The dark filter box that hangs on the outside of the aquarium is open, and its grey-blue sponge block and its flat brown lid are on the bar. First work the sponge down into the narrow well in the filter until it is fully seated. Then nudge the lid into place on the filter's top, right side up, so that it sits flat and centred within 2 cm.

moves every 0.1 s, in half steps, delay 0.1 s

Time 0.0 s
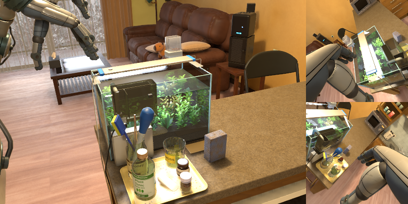C526 R451540389500600500585499553094t515490622i521603619m504605623r487605619l472601598e441546309 L432530472501600500415501447093t515510622i521397619m504395623r487394619l472398598e361549482

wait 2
Ri501500500r500493502l500498501
Ri502500500m501500500r500464501l501481507
Rm502500500r501442485l504457503
Rm502500500r503440464l509440482
Ri501500500r504463462l509453467
Rr503485473
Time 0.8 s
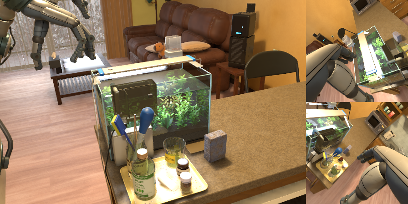C526 R451540389500600501585499553094t515490622i523603619m506605623r489546606l475557602e441546309 L432530472501600500415501447093t515510622i521397619m504395623r487394619l472398598e361549482

Rl502495488
Rt500501500m500499500r500499495l502498494
R506502503l501499498
R511506509r500500498l501499498
R525516517501500499500l501500499
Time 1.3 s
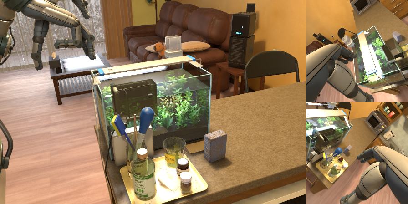C526 R451540390501600501585499553094t515491622i524603619m506604623r491532579l481533572e441546309 L432530472501600500415501447093t515510622i521397619m504395623r487394619l472398598e361549482

R541524527503502497500
R558534536504504496500e537526517
R570542546506504494500e545532526
R579548552506502494500e546536527
R580548553506502492500e542536529
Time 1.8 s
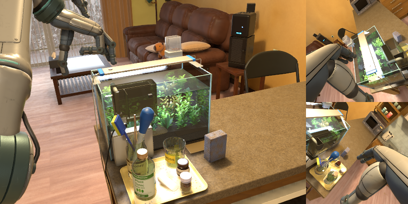C526 R464547398503600503586495551094t515491622i524603619m506604623r491532579l482532571e448551313 L432530472501600500415501447093t515510622i521397619m504395623r487394619l472398598e361549482

R583548553506504492500e539538529
R583548553507504493500e537538531
R582550554507504493500e532536533
R582548554506504492500e529536533
R582548554506502492500e527536536
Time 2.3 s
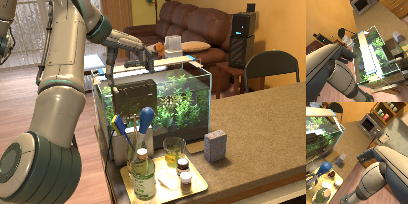C526 R486560412509599508587488548094t515491622i524603619m506604623r491532579l482532571e459561322 L432530472501600500415501447093t515510622i521397619m504395623r487394619l472398598e361549482

R583550553507502493500e524536536
R582552552507504493500e522536537
R579556552506504494500e519534537
R576560552506502494500e517534537
R575564550506502494500e514536537
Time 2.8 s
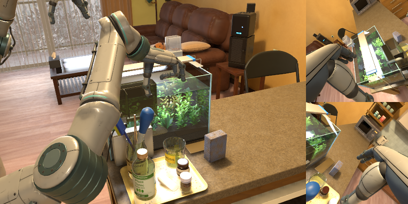C526 R508574426515598512587482545094t515491622i524603619m506604623r491532579l482532571e465570332 L432530472501600500415501447093t515510622i521397619m504395623r487394619l472398598e361549482

R572568547506502494500e512538538
R569574544503502494500e510536541
R565576543501502496500e505536540
R562580543503502497500e504536544
R559584540e502538545
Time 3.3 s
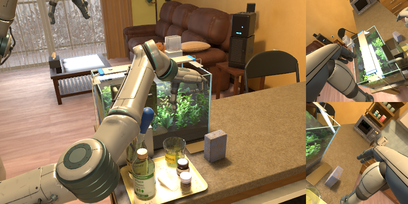C526 R527593439518597514587477543094t515491622i524603619m506604623r491532579l482532571e468580344 L432530472501600500415501447093t515510622i521397619m504395623r487394619l472398598e361549482

R555586539e498540547
R553588537
R552586536503500497500
R546576533
R539564526
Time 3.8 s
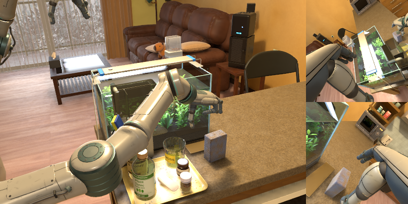C526 R542616450519597515587477543094t515491622i524603619m506604623r491532579l482532571e467590358 L432530472501600500415501447093t515510622i521397619m504395623r487394619l472398598e361549482

R530546519
R518528513
R510514507
hold
hold
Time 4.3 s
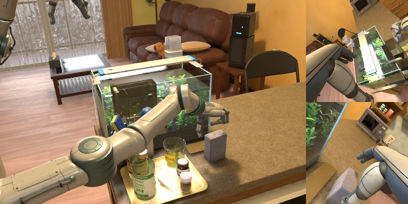C526 R549628454519597515587476543094t515491622i524603619m506604623r491532579l482532571e462594369 L432530472501600500415501447093t515510622i521397619m504395623r487394619l472398598e361549482

hold
hold
R501504499
R501512499497500500500t500505500i500496501m500495500
R501524496
R500532497497500500500i500497501
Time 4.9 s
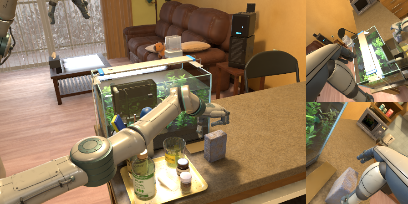C526 R549629454519597515587476543094t515492622i524602619m506603623r491532579l482532571e462595370 L432530472501600500415501447093t515510622i521397619m504395623r487394619l472398598e361549482

R503536497499500501500
R500536500i500499501
R500528500
R500516500
R500508500
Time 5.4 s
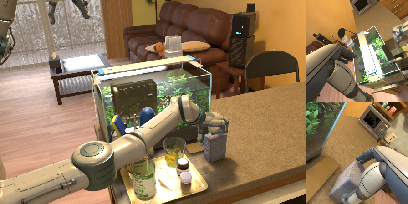C526 R549638454519597514587477543088t515496622i524599621m506599623r491532579l482532571e462598370 L432530472501600500415501447093t515510622i521397619m504395623r487394619l472398598e361549482

hold
hold
Rt500506500i500494501m500494500
Rt500512500i500489502m500488500
Rt500512500m500488500
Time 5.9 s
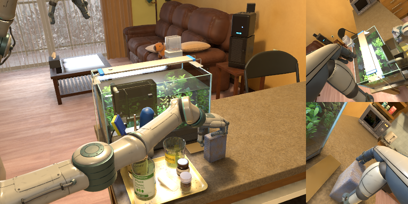C526 R549639454519597514587477543082t515499622i524596621m506596623r491532579l482532571e462598370 L432530472501600500415501447093t515510622i521397619m504395623r487394619l472398598e361549482

Rt500508500i500492501m500494500
Rt500503500i500491501m500499500r500499498l501500499
Rt500508500i499488501m500496500r500499496l501499496
Rt500514499i499487500m500493499r500499496l502499496
Ri499489500m500492500r500499496l502499496
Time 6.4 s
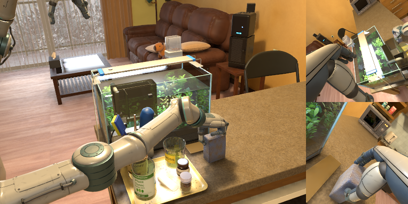C526 R549639454519597514587477543063t515508622i524583623m506589623r492531576l482532568e462598370 L432530472501600500415501447093t515510622i521397619m504395623r487394619l472398598e361549482

Rt501513499i499491500m500493500r500499496l502500496
Rt501512498i500491499m500492499r500499496l501499496
Rt501512498i500491499r500499496l501499496
Rt500509498m500493499r500499496l501499496
Rt500505500m500495500r500499496l501500497
Rt500502500i500496500m500497500r500499496
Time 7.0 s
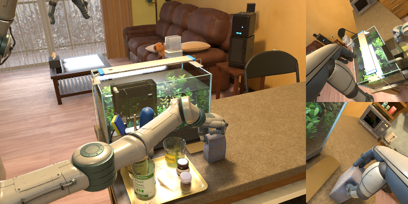C526 R549639454519597514587477543048t515516621i524575623m506582622r492529570l484530560e462598370 L432530472501600500415501447093t515510622i521397619m504395623r487394619l472398598e361549482

R499496499t500502500r500500497l500501500
R499488499t500502500r500501499l500501503
R497476497r500501502l500501505e501496496 Le500500500
R496468499t500503499m500498500r499501503l500501506
R496474499r499501503
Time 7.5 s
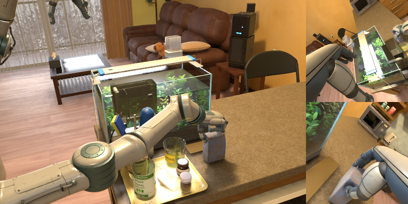C526 R549635453519597513587477543052t515512623i524575623m506582623r492530570l483531562e463598369 L432530472501600500415501447093t515510622i521397619m504395623r487394619l472398598e361549482

R497480500t500503499i499497500r500500503l500500504
Rr500500502l500500504
hold
Rr500500501l500501503
Rm500498500
R499500499t500502500
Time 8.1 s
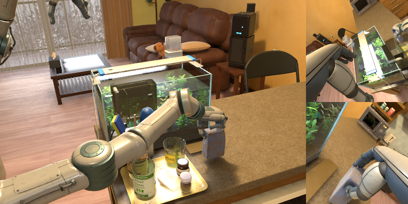C526 R548632453519597513587477543052t515512622i524576623m506583623r492530575l482531567e463596368 L432530472501600500415501447093t515510622i521397619m504395623r487394619l472398598e361549482

R497502494
R496506487499500499500
R495510477499502499500r500501500
R492516472499502499500
R490522476499502499500
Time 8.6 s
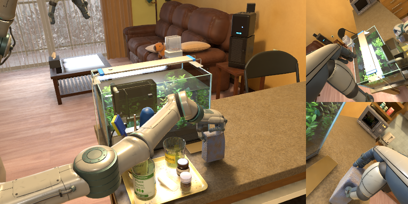C526 R547633450520597513587477542054t515511623i524576623m506583623r492531576l482532568e465596363 L432530472501600500415501447093t515510622i521397619m504395623r487394619l472398598e361549482

R490524484l500500501
R494520494
R497516497i500497500
Rt500498500i500504500m500503500r499500500
R500504500t500488501i500517499m500513501r500500501l500501502
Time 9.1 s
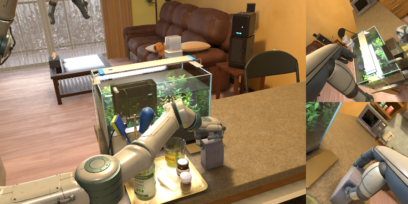C526 R545638447521597512588476542055t515510623i524577623m506583623r492531576l482532569e468598356 L432530472501600500415501447093t515510622i521397619m504395623r487394619l472398598e361549482

Rt500482499i500524496m500519500
Rt500484498i500521495m500517499r500500501
Ri500512497m500509499
Rt500497500i500503499
hold
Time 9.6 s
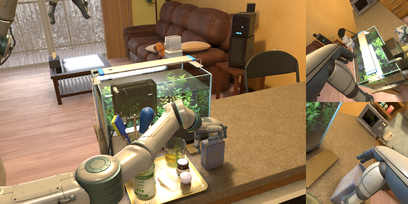C526 R546639447521597512588476542094t515491622i524604619m506604623r491531578l481532570e468598356 L432530472501600500415501447093t515510622i521397619m504395623r487394619l472398598e361549482

Rt500501500
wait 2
R501498496497502503500
R501496493493506510500
R503494492489510517500
R503494489486512520500
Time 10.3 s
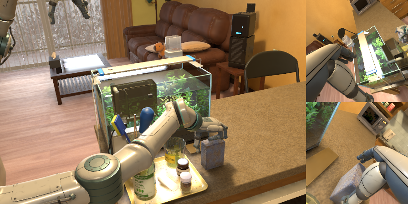C526 R546638446518598509589480541094t515491622i524603619m506604623r491531578l481532570e467597358 L432530472501600500415501447093t515510622i521397619m504395623r487394619l472398598e361549482

R501494490487510518500
R501496493491508514500
hold
R500500497
hold
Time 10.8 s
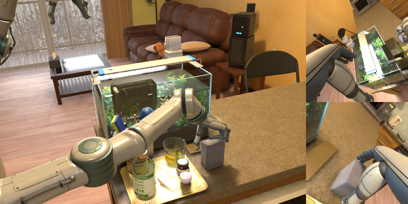C526 R545638444504600500594497535094t515491622i524603619m506604623r491531578l481532570e462595370 L432530472501600500415501447093t515510622i521397619m504395623r487394619l472398598e361549482

Rt500513500i500490503m500488500
hold
Rt500512500i500490503m500489500
Rt500511500i500489501m500489500
Rt500502500i500499500m500499500
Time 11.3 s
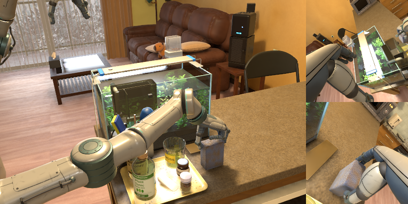C526 R545638443504600500594496535075t515504622i524593622m506593623r491531578l481532570e462595369 L432530472501600500415501447093t515510622i521397619m504395623r487394619l472398598e361549482

Rt501508500i499497501m500496500r500499497l501500498
Rt501515499i499494501m500493499r500499496l502499496
Rt501516499i499491501m500491499r500499496
Rt500513499i500492501m500492499r500499496l502499496
Rt500511499i500493501m500493500r500499496l502499496
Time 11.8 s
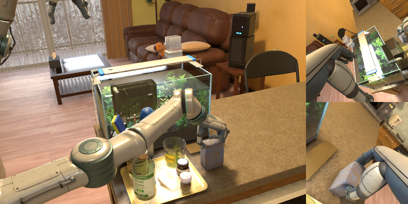C526 R545638443504600500594496535059t516513622i523587623m506587623r492531575l482531567e462595369 L432530472501600500415501447093t515510622i521397619m504395623r487394619l472398598e361549482

Rm500493500r500499496l501499496
Rt500509498i500494500r500499496l501499496
Rt501509498i500494500m500494499r500499496l501500496
R500496500t501510498i499494500m500493499r500499496
R497488500r500499496
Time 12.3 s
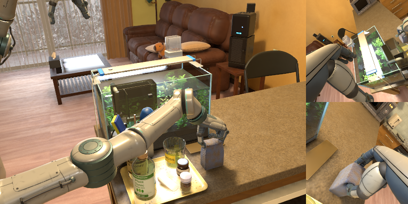C526 R545638443504600500594496535050t515518621i524583624m506583623r492529570l484530560e462595369 L432530472501600500415501447093t515510622i521397619m504395623r487394619l472398598e361549482

R496470499t500505499i500496499m500496499r500500496l500501498
R493452499t500502500i500498500m500497500
R487432498t500501500m500498500l500500501e500478492
R480416497i500498500r500501500l500500503
R472408497501500496500t500503500r500501502l500500505
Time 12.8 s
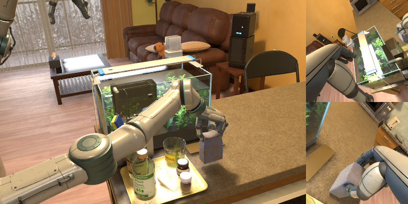C526 R544628443504600500594496535052t515515622i524583623m507582623r492529566l483531557e463591368 L432530472501600500415501447093t515510622i521397619m504395623r487394619l472398598e361549482

R462404498504498493500t500503500i500498500m500498500r499501504l500501506
R455408500504498493500t500503500r499501504l500501506e507468459
R450406501504498493500r500500504l500501505
R449408502503498492500i500498500r500500503l500500504
R446408502503500494500t500504500l500500504
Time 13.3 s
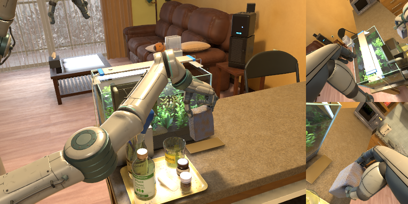C526 R534602443510599503593489536057t515511622i524583623m507583623r492530572l482531564e465582359 L432530472501600500415501447093t515510622i521397619m504395623r487394619l472398598e361549482

R443412502501502496500m500498500r500501501e489464494
R441414502r500501501e486464503
R441414502499502499500e479458510
R441414502l500501502e474456514
R441414502500504500500i500498500r500500501e470456518
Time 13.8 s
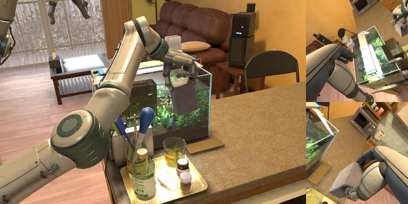C526 R519578444515599505593484535059t515510623i524583623m507583623r492531575l482531568e461570357 L432530472501600500415501447093t515510622i521397619m504395623r487394619l472398598e361549482

R438414502500504500500e464454521
R435420505497504500500e459454527
R428430515e456458532
R421448528500502500500e457466534
R416472543e457478536
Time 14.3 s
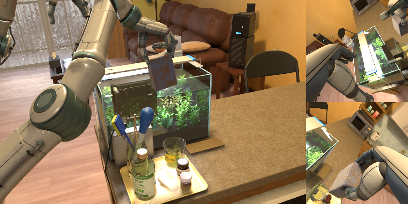C526 R501556445515599503593485532059t515510623i524583623m507583623r492531577l482532569e452558363 L432530472501600500415501447093t515510622i521397619m504395623r487394619l472398598e361549482

R425490546e463486536
R439500543e470492535
R457502534
R472504522
R486502511
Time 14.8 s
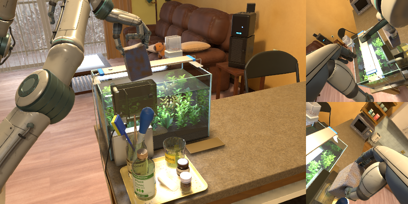C526 R483553456515599504594484531059t515510623i524583623m507583623r492531577l482532569e442555372 L432530472501600500415501447093t515510622i521397619m504395623r487394619l472398598e361549482

hold
hold
hold
R500510500
R501522501
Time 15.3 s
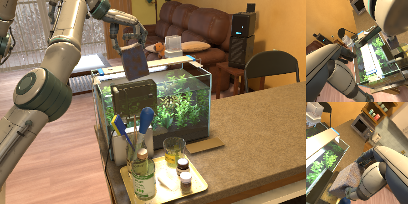C526 R481553458515599504594484532059t515510623i524583623m507583623r492531577l482532569e441554373 L432530472501600500415501447093t515510622i521397619m504395623r487394619l472398598e361549482

R506536500499500501500
R508548500
R508556500499498504500e531524486
R508560503497498508500e528528492
R508562503497500508500e524526496
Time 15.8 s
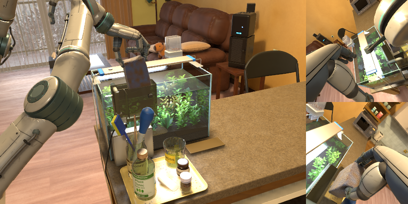C526 R482565458513599503594487532059t515510623i524583623m507583623r492531577l482532569e447558370 L432530472501600500415501447093t515510622i521397619m504395623r487394619l472398598e361549482

R506562503497500508500e523524495
R504560501497500508500e520524495
R504554501497500508500e516520496
R503548500497500506500e516518496
R499542499499500504500e516516493
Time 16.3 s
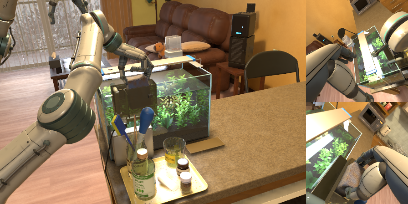C526 R484580458506600500594495533059t515510623i524583623m507583623r492531577l482532569e453565368 L432530472501600500415501447093t515510622i521397619m504395623r487394619l472398598e361549481

R497534497
R497524500499500501500i500498500
R497512500t500501500i500502500m500502500
Rt500493500i500508499m500508500r500500501l501500501
Rt501488499i500511498m500512499l500500502
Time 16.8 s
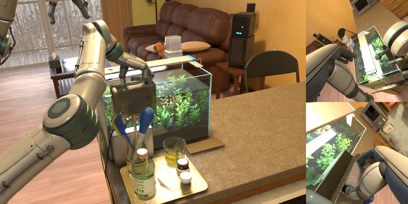C526 R483587458504600499594496533061t514510623i524586623m507586624r492531577l482532569e456567367 L432530472501600500415501447093t515510622i521397619m504395623r487394619l472398598e361549482

Rt501489499i500510498m500510499
Rt501487499i500506499m500511499
Rt501485499i500502500m499512499
Rt501482499m499513499
R500500500t501480498i499502500m499515499
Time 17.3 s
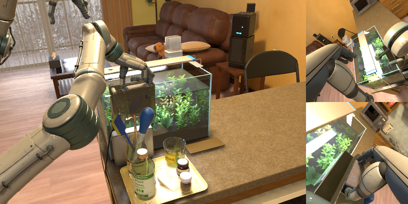C526 R483587458504600499594496533069t514509623i524595622m506589623r492531578l481532570e456567367 L432530472501600500415501447093t515510622i521397619m504395623r487394619l472398598e361549482

Rt502478497i499503499m499516498
R500498500t501490499i500496501m500499500
R501494499t501499499i500489501m500491499
R500492500t501501499i500489501m500490499
R499490499t500505499m500495499
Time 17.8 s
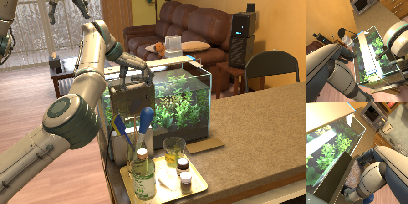C526 R483586458504600499594496533067t515506622i524588623m506586623r492531578l481532570e455567367 L432530472501600500415501447093t515510622i521397619m504395623r487394619l472398598e361549482

R499492499t500509500i500493500m500495500
R500494500t500504500i500496500m500498500
R501496501t500507499i500493500m500494499r500500498l501500498
Rt501514499i499490500m500490499r500499496l502499496
R500502500t501516498i499489500m500489498r500499496
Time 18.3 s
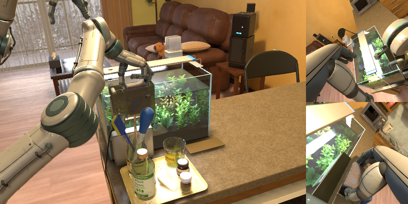C526 R483585458504600499595496533058t515509622i524582623m506582623r492531577l482532569e455566367 L432530472501600500415501447093t515510622i521397619m504395623r487394619l472398598e361549482

R499504499t501516498i499490499m500490498r500499496l502500496
R500506500t500514498i500491499m500492498r500499496l502500496
R500510500t500513498m500492499r500499496l501500496
R500514500i500493500r500499496l501499496
R500514500t500509499i500494500r500499496l500499496
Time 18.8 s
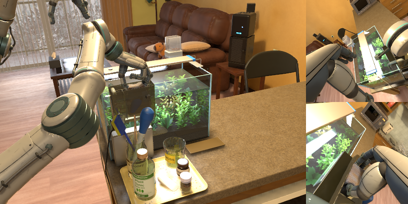C526 R483587458504600499594496533043t515517622i524574623m506575622r492529571l483531563e455566367 L432530472501600500415501447093t515510622i521397619m504395623r487394619l472398598e361549482

R500512500t500506499m500495500r500499496
R500508500r500500496l500501498
Rt500505500i499496500l500501501
Rt500504500i499497500r499501500l500501503
Rm500496499r499501503l500501505
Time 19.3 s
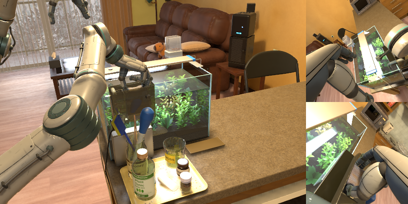C526 R483589458504600499595496532045t515514622i524574623m507574623r492529567l483531559e456567366 L432530472501600500415501447093t515510622i521397619m504395623r487394619l472398598e361549482

Rr499501504l500501505
R500500500t500506499r500501504l500500505
Rt500505499m500497499l500500502
R500496500t500501500i500503500m500503500r500500502l500501502
R500492500t500492500i500514500m500514501r500501503l500501502e500504503
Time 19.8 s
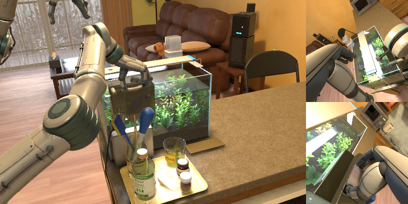C526 R483589458504600499594496533047t515513623i524574623m507575623r492530573l482531564e456567366 L432530472501600500415501447093t515510622i521397619m504395623r487394619l472398598e361549482

R500492500t500486499i500520498m500520500l500501503
R500496500t500488499i500517498m499517499r500501503
Rt500488499i500511498m499516498r500500503l500500504
Rt500485498i500504499m499516498l500500504
Rt500482498i500503499m500516498
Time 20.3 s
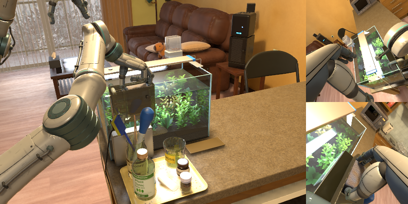C526 R483587458504600499594496533068t515509623i524595622m506590623r492531578l482532569e456567367 L432530472501600500415501447093t515510622i521397619m504395623r487394619l472398598e361549482

R503500500t501480497i500503499m500517497
Rt501477497m500518497
R500500500t501475496i500503499m500519496
Rt500473496i500503499m500520497
R500498500t500470495m500521497
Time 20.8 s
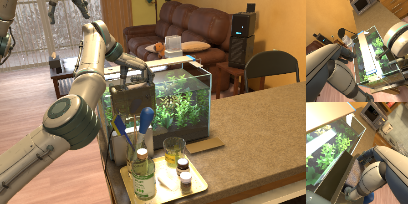C526 R483587458505600499595496532069t515510623i524596621m506591623r492531579l482532571e456567367 L432530472501600500415501447093t515510622i521397619m504395623r487394619l472398598e361549482

R500492500t501468494m500522496
R500484500t501466492m500522496
R499470501t501464491m501522496
R499454499t500466491m501523496
R499446496t499470491i500505499m500524496
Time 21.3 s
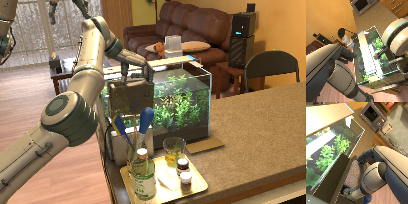C526 R483583458505600499595496532072t516506625i523593622m507592623r492531579l482532571e454566367 L433530472500600500415501447093t515510622i521397619m504395623r487394619l472398598e361549482

R499450493t501472491i500504499m500525495e486488511
R500472494t503495497i500501500m500506499e493496507
R503494500t501514504m500487503
Rt500516505m500483504
Rt499511502
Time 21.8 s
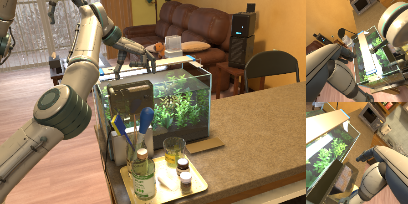C526 R483575457504600499594496533094t517490621i523596621m507606622r492531579l482532571e451563369 L432530472501600500415501447093t515510622i521397619m504395623r487394619l472398598e361549482

Rt498505500
R499500499t498502500
Rm500499500
hold
hold
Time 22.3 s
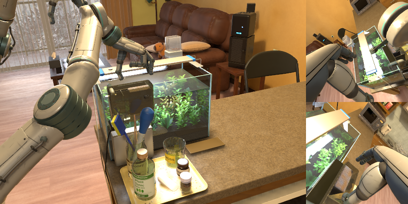C526 R483575457504600499594496533085t515498622i523596621m507598623r492531579l482532571e451563369 L432530472501600500415501447093t515510622i521397619m504395623r487394619l472398598e361549482

hold
Ri500501500m500499500
Rt500498500i498502499m499486499
Rt500496500i495504498m498464491
Rt500493500i494506498m499453480
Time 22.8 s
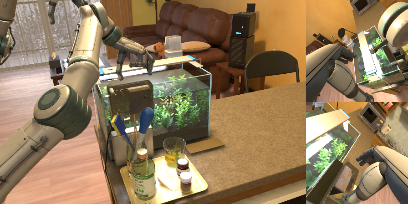C526 R483575457504600499594496533082t515497622i522598621m506588623r492531579l482532571e451563369 L432530472501600500415501447093t515510622i521397619m504395623r487394619l472398598e361549482

Rt500494500i494505498m500458471
Rm503477478
hold
Rm500495492
Rm500497493
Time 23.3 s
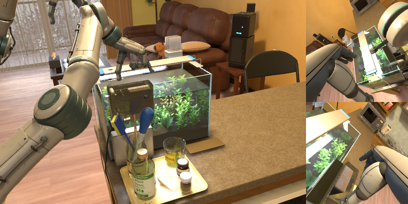C526 R483575457504600499594496533067t515490622i515604618m506539593r492531579l482532571e451563369 L432530472501600500415501447093t515510622i521397619m504395623r487394619l472398598e361549482

R504498499500498500500
R511496497499496499500
R526490495496490499500
R541482490494482497500
R555480485493476496500
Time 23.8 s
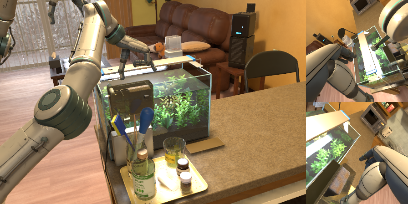C526 R487573456505600497592496538066t515490622i515604618m506537587r492531579l482532571e451563369 L432530472501600500415501447093t515510622i521397619m504395623r487394619l472398598e361549482

R564482482490470493500
R565488484489468491500
R564498485489468491500e509516497
R558508485490468490500e517522494
R558516485490468490500
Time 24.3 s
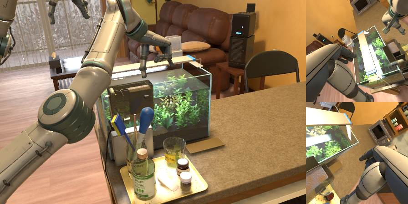C526 R504571452513599490578496562066t515490622i515604618m506537587r492531579l482532571e453565369 L432530472501600500415501447093t515510622i521397619m504395623r487394619l472398598e361549482

R555524485490468490500
R551530486490468490500
R550536488490466490500
R550538488493466490500
R548546489493468490500
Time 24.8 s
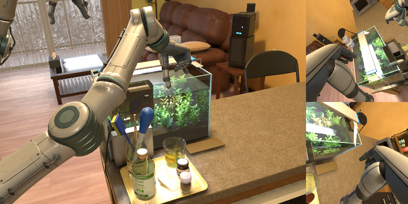C526 R518578448525596487555497583066t515490622i515604618m506537587r492531579l482532571e458571366 L432530472501600500415501447093t515510622i521397619m504395623r487394619l472398598e361549481

R548552489492468489500
R547560490492468489500e521542485
R544570493493468490500e520548483
R540584498493470490500e519552482
R534596500496472490500e520556480
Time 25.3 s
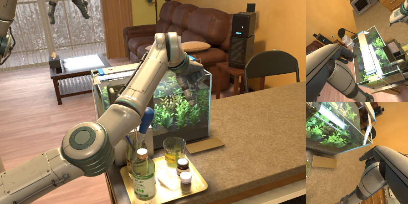C526 R531594445538592490528499596066t515490622i515604618m506537587r492531579l482532571e464581361 L432530472501600500415501447093t515510622i521397619m504395623r487394619l472398598e361549482

R525600503497476491500e517556480
R518602507499480493500e513556485
R513596513500484494500e509548494
R507590518500488497500e501544504
R501582524500490497500e497538511
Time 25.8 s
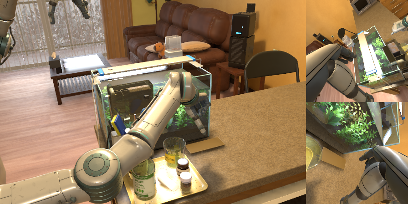C526 R537621448545589496509500600066t515490622i515604618m506537587r492531579l482532571e467595357 L432530472501600500415501447093t515510622i521397619m504395623r487394619l472398598e361549482

R497574531500494497500e493532521
R494564534500496497500
R491560537
R490556538
R488552537
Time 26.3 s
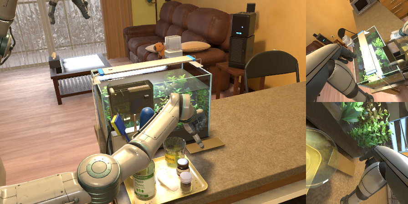C526 R536639456547588498504500600066t515490622i515604618m506537587r492531579l482532571e465603364 L432530472501600500415501447093t515510622i521397619m504395623r487394619l472398598e361549482

R488542531
R493526521
R497514511
R500506503
hold
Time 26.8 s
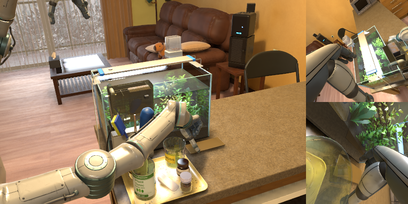C526 R534648462547588498504500600066t515490622i515604618m506537587r492531579l482532571e461605371 L432530472501600500415501447093t515510622i521397619m504395623r487394619l472398598e361549482

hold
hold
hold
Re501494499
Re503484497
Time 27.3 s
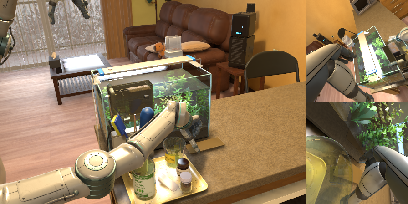C526 R534648462547588498504500600066t515490622i515604618m506537587r492531579l482532571e461605371 L432530472501600500415501447093t515510622i521397619m504395623r487394619l472398598e361549482

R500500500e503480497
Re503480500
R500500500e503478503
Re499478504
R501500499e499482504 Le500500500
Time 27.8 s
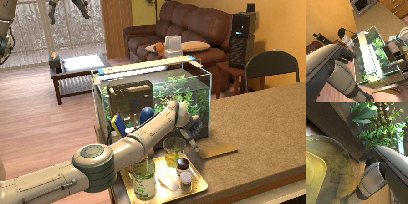C526 R534648462547588498504500600066t515490622i515604618m506537587r492531579l482532571e462600371 L432530472501600500415501447093t515510622i521397619m504395623r487394619l472398598e361549482

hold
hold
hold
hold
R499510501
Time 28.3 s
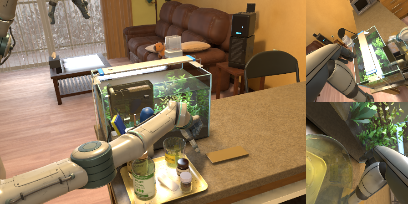C526 R535648462547588498504500600066t515490622i515604618m506537587r492531579l482532571e461598371 L432530472501600500415501447093t515510622i521397619m504395623r487394619l472398598e361549482

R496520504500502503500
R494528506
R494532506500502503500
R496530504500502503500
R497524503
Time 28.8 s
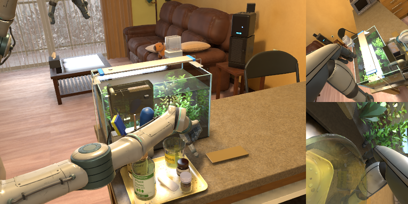C526 R533654463545589497506500600066t515490622i515604618m506537587r492531579l482532571e460601373 L432530472501600500415501447093t515510622i521397619m504395623r487394619l472398598e361549482

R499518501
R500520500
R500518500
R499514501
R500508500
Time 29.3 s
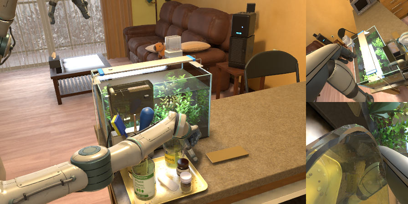C526 R533659464544590497506500600066t515489622i515604618m506537587r492531579l482532571e459604375 L432530472501600500415501447093t515510622i521397619m504395623r487394619l472398598e361549482

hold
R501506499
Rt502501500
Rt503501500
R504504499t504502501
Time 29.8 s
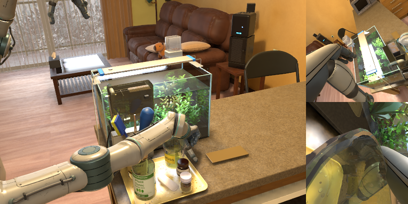C526 R533660464545589497506501600066t513489622i515604618m506537587r492531579l482532571e459604375 L432530472501600500415501447093t515510622i521397619m504395623r487394619l472398598e361549482

R506496497
R506486494501500499500t504501501
R514470489501498493500
R521460482500498492500t499504500i500496501
R534466469500498489500t498505501i500495502m500499499r500500499l500500499
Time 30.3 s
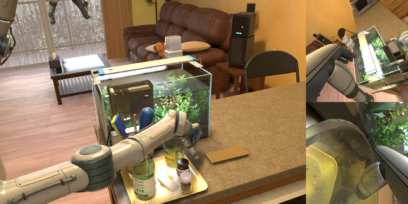C526 R535655462547588497505500600065t517491622i515603618m506537587r492531579l482532571e461602373 L432530472501600500415501447093t515510622i521397619m504395623r487394619l472398598e361549482

R548480461499498484500t498502500i500497501m500499500l500501500
R554496458499498484500t499503501i500498501
R551502461500498486500t500500499i500501500m500500501
R537504472500498489500t500503500i500495501m500500499l501500500
R523502483500498492500t500499499i500501500m500501500l500500501
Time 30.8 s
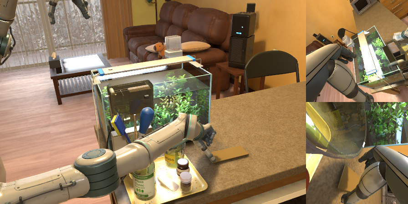C526 R548652452558581498504500600058t515495623i515599620m506536587r492531578l482533570e464600366 L432530472501600500415501447093t515510622i521397619m504395623r487394619l472398598e361549482

R510500493
Rm500500501
hold
R500502500
hold
hold
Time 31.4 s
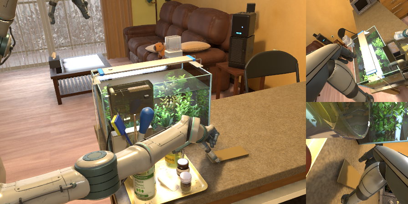C526 R550652451560580498503500600059t515494622i515600620m506536587r492531578l481532571e465601365 L432530472501600500415501447093t515510622i521397619m504395623r487394619l472398598e361549482

R500508500t500504500i500496501
R500518503
R500526503t500505500
R501528501
R501526499
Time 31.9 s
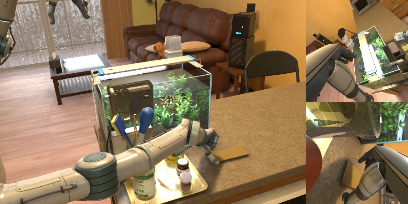C526 R550656451560580498503500600053t515499622i515596621m506536587r492531578l481532571e464603366 L432530472501600500415501447093t515510622i521397619m504395623r487394619l472398598e361549482

R499518501i500503499
R500510500t500506501i500497501m500500499r500500499l501500499
Rt499500500i500501500m501500500r499500500l501500500
Rt501500500i500500501
Rt501502500i500499500
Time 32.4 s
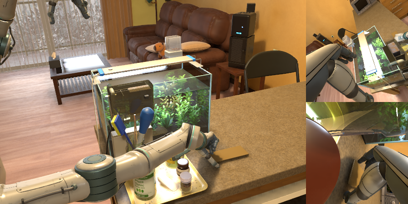C526 R550659451560580498503500600050t514501622i515596621m506536587r491531578l482532570e463605368 L432530472501600500415501447093t515510622i521397619m504395623r487394619l472398598e361549482

Rt501510500i500491502m500499497r500499497l501500498
Rt502519500i501483503m500498496r501499496l501499496
Rt503524498i501478501m500498496r501499496l502499496
Rt503524496i501478500m500498496r500499496l502500496
Rt503523496i501479500m500498496r500499496l502500496
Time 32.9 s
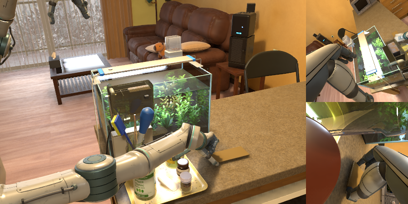C526 R550659451560580498503500600033t513512622i516585623m507534583r492530575l483531566e463605368 L432530472501600500415501447093t515510622i521397619m504395623r487394619l472398598e361549482

Rt503523496i501477499m500499496r500499496l501499496
Rm500499496r500499496l501499496
Rm500499496r500499496l500499496
Rm500499496r500499496
Rm500499496r500499496l500500498
R500500500
R499494499m500500497r500500497l501501498
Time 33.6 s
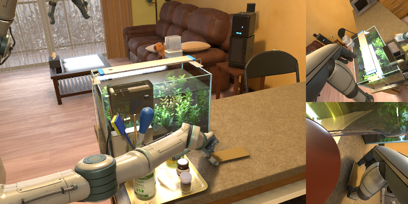C526 R550659451560580498503500600031t513513622i515585623m507532575r492528567l483530559e463605368 L432530472501600500415501447093t515510622i521397619m504395623r487394619l472398598e361549482

R497486497
R494474497e512490477
R489468497t501522495m500501498r500501498e514480475
R490472496
R494480497
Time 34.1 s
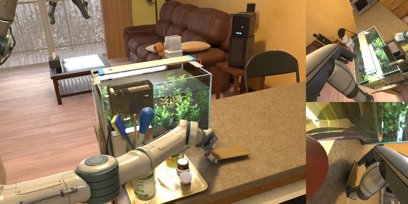C526 R548655450560580498503500600031t515513622i515585623m507532571r492528565l484531556e465602363 L432530472501600500415501447093t515510622i521397619m504395623r487394619l472398598e361549482

hold
R500498500
hold
Rt500522496r499500498l500500501
R499498499t500525495i503473498
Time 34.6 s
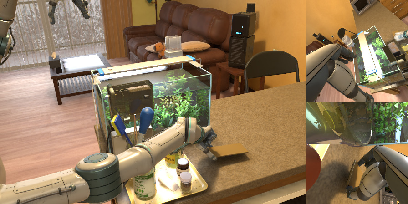C526 R548652450560580498503500600031t515513622i515585623m507533570r492529565l484531556e466599361 L432530472501600500415501447093t515510622i521397619m504395623r487394619l472398598e361549482

R497492497t500527494i503471498
R494484497500498500500t502528493i503470497
R490470496
R486454491
R482434487
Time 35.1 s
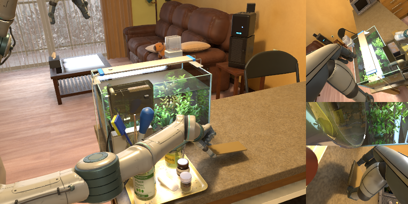C526 R546649450560580499502500600031t512513622i517584623m507533570r492528564l483531556e467597359 L432530472501600500415501447093t515510622i521397619m504395623r487394619l472398598e361549482

R476422487500498500500e507456465
R475410488499498499500e502456465
R473406490499498499500
R473402493
R475398494500498500500
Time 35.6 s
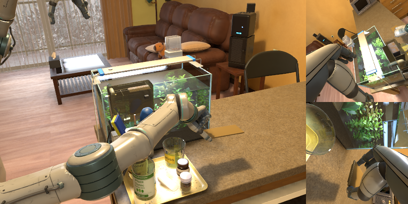C526 R540627447562579499501500600030t512514622i517585623m507533570r492528564l483531556e468584349 L432530472501600500415501447093t515510622i521397619m504395623r487394619l472398598e361549482

R472396497501496499500t505527494i501470497
R472396497e489460491
R470398498499498499500e487464498
R465400498499498499500e484462498
R453406501e482458496
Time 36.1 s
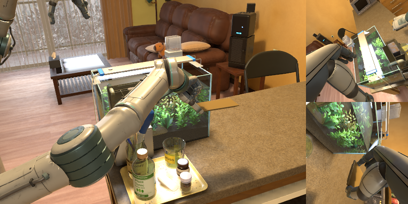C526 R533599445563578501498500600031t515513622i516584623m507533570r492528564l483531556e465572346 L432530472501600500415501447093t515510622i521397619m504395623r487394619l472398598e361549482

R438416502499498499500t501528493i502471497e480456491
R424430505e477456486
R412446508500498497500e479458481
R402464509e479462479
R398476510500498500500e478464483
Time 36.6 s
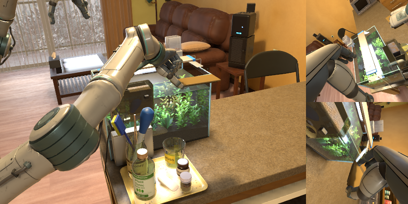C526 R515578447564577502496500600031t514513622i516584623m507533570r492528564l483531556e459560343 L432530472501600500415501447093t515510622i521397619m504395623r487394619l472398598e361549482

R397484512500496500500e476466487
R397488512e475468491
R397490512499498499500e473468496
R401494510e472468500
R409500508e475472500
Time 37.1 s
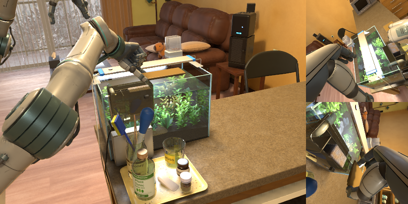C526 R487573450565576504494500600031t514513622i516584623m507533570r492528564l483531556e453551340 L432530472501600500415501447093t515510622i521397619m504395623r487394619l472398598e361549482

R422508504
R435512502
R446512502500498500500
R462510501
R477506500
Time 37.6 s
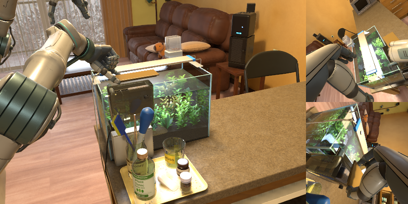C526 R466574451566575504493500600031t514513622i516584623m507533570r492528564l483531556e446545340 L432530472501600500415501447093t515510622i521397619m504395623r487394619l472398598e361549482

R492504500
hold
hold
hold
R499506499501502501500
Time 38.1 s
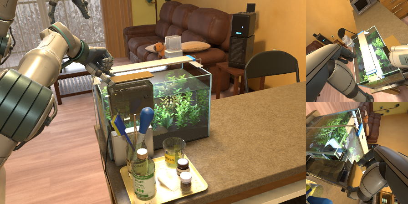C526 R463575451566575504493500600031t514513622i516584623m507533570r492528564l483531556e445544340 L432530472501600500415501447093t515510622i521397619m504395623r487394619l472398598e361549482

R500514497503502500500
R500520497506502500500
R500524497506502500500e509508492
R500522497
R499520499
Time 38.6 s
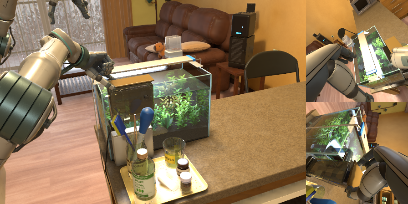C526 R463579451566575506495497600031t514513622i516584623m507533570r492528564l483531556e446544338 L432530472501600500415501447093t515510622i521397619m504395623r487394619l472398598e361549482

R499516499
R500512500
hold
hold
hold
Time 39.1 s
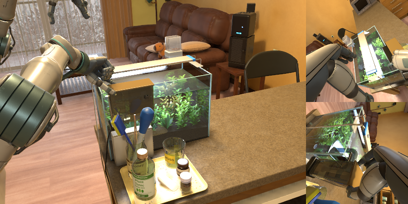C526 R463582451566575506495496600031t513514622i515585623m507533570r492528564l483531556e447545338 L432530472501600500415501447093t515510622i521397619m504395623r487394619l472398598e361549482

Rt502521496i502478499r500500499
R500500500t500507499i500493500l500500501
Rt500499500i500501500r499500500l500500499
R501500501500500500500t500497500i500503500r499500500l501500500
Rt500495500i501504500r500500499l501500500
Rt501489500i501507499m500501508r500500504l500500502
Rt501491500i500505499m500501511r500502509l499500507
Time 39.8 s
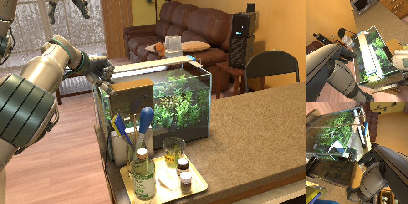C526 R463582451566575506495496600038t513509622i516590622m507533570r492528565l483531556e447545338 L432530472501600500415501447093t515510622i521397619m504395623r487394619l472398598e361549482

Rt501495500m500502511l499500511
Rt501499500i499500500m499503508r500502508l499501509
Rm499502506r500501505l500501507
R500494500i500499500r500501503l500501502
R500484500r500501502l500501503
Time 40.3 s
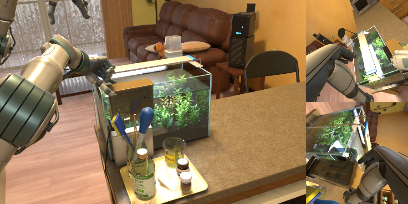C526 R463582451566575506495496600048t515502622i515593621m506536585r492531577l482532568e447545338 L432530472501600500415501447093t515510622i521397619m504395623r487394619l472398598e361549482

R500468500
R499454499m500501501
R496440493
R494432486e492494491
R495428477e493494484
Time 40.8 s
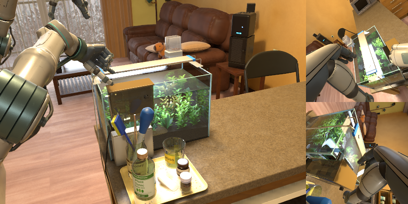C526 R463571450566575506495496600048t515502622i515593621m506536587r492532578l482532570e444543337 L432530472501600500415501447093t515510622i521397619m504395623r487394619l472398598e361549482

R493428470e490492482
R493434470
R493448476
R496466484
R499480493
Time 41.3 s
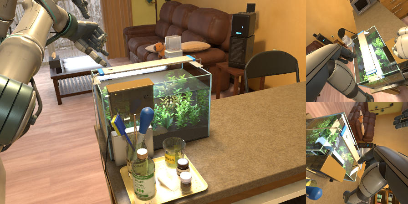C526 R461554443566575506495496600048t515502622i515593621m506537587r492532578l482532570e442541333 L432530472501600500415501447093t515510622i521397619m504395623r487394619l472398598e361549482

hold
R500498500
hold
hold
hold
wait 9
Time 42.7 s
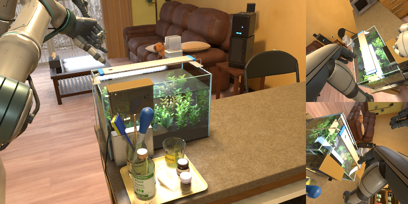C526 R461553442566575506495497600048t515502622i515593621m506537587r492532578l482532570e441540333 L432530472501600500415501447093t515510622i521397619m504395623r487394619l472398598e361549482

hold
hold
hold
hold
hold
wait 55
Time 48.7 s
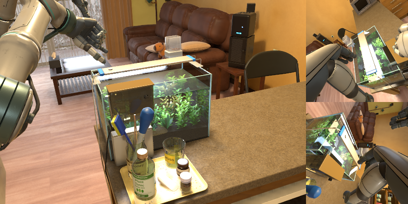C526 R461553442566575506495497600048t515502622i515593621m506537587r492532578l482532570e441540333 L432530472501600500415501447093t515510622i521397619m504395623r487394619l472398598e361549482

hold
hold
hold
hold
hold
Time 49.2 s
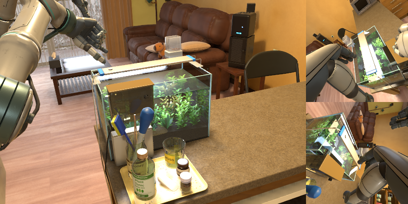C526 R461553442566575506495497600048t515502622i515593621m506537587r492532578l482532570e441540333 L432530472501600500415501447093t515510622i521397619m504395623r487394619l472398598e361549482

done
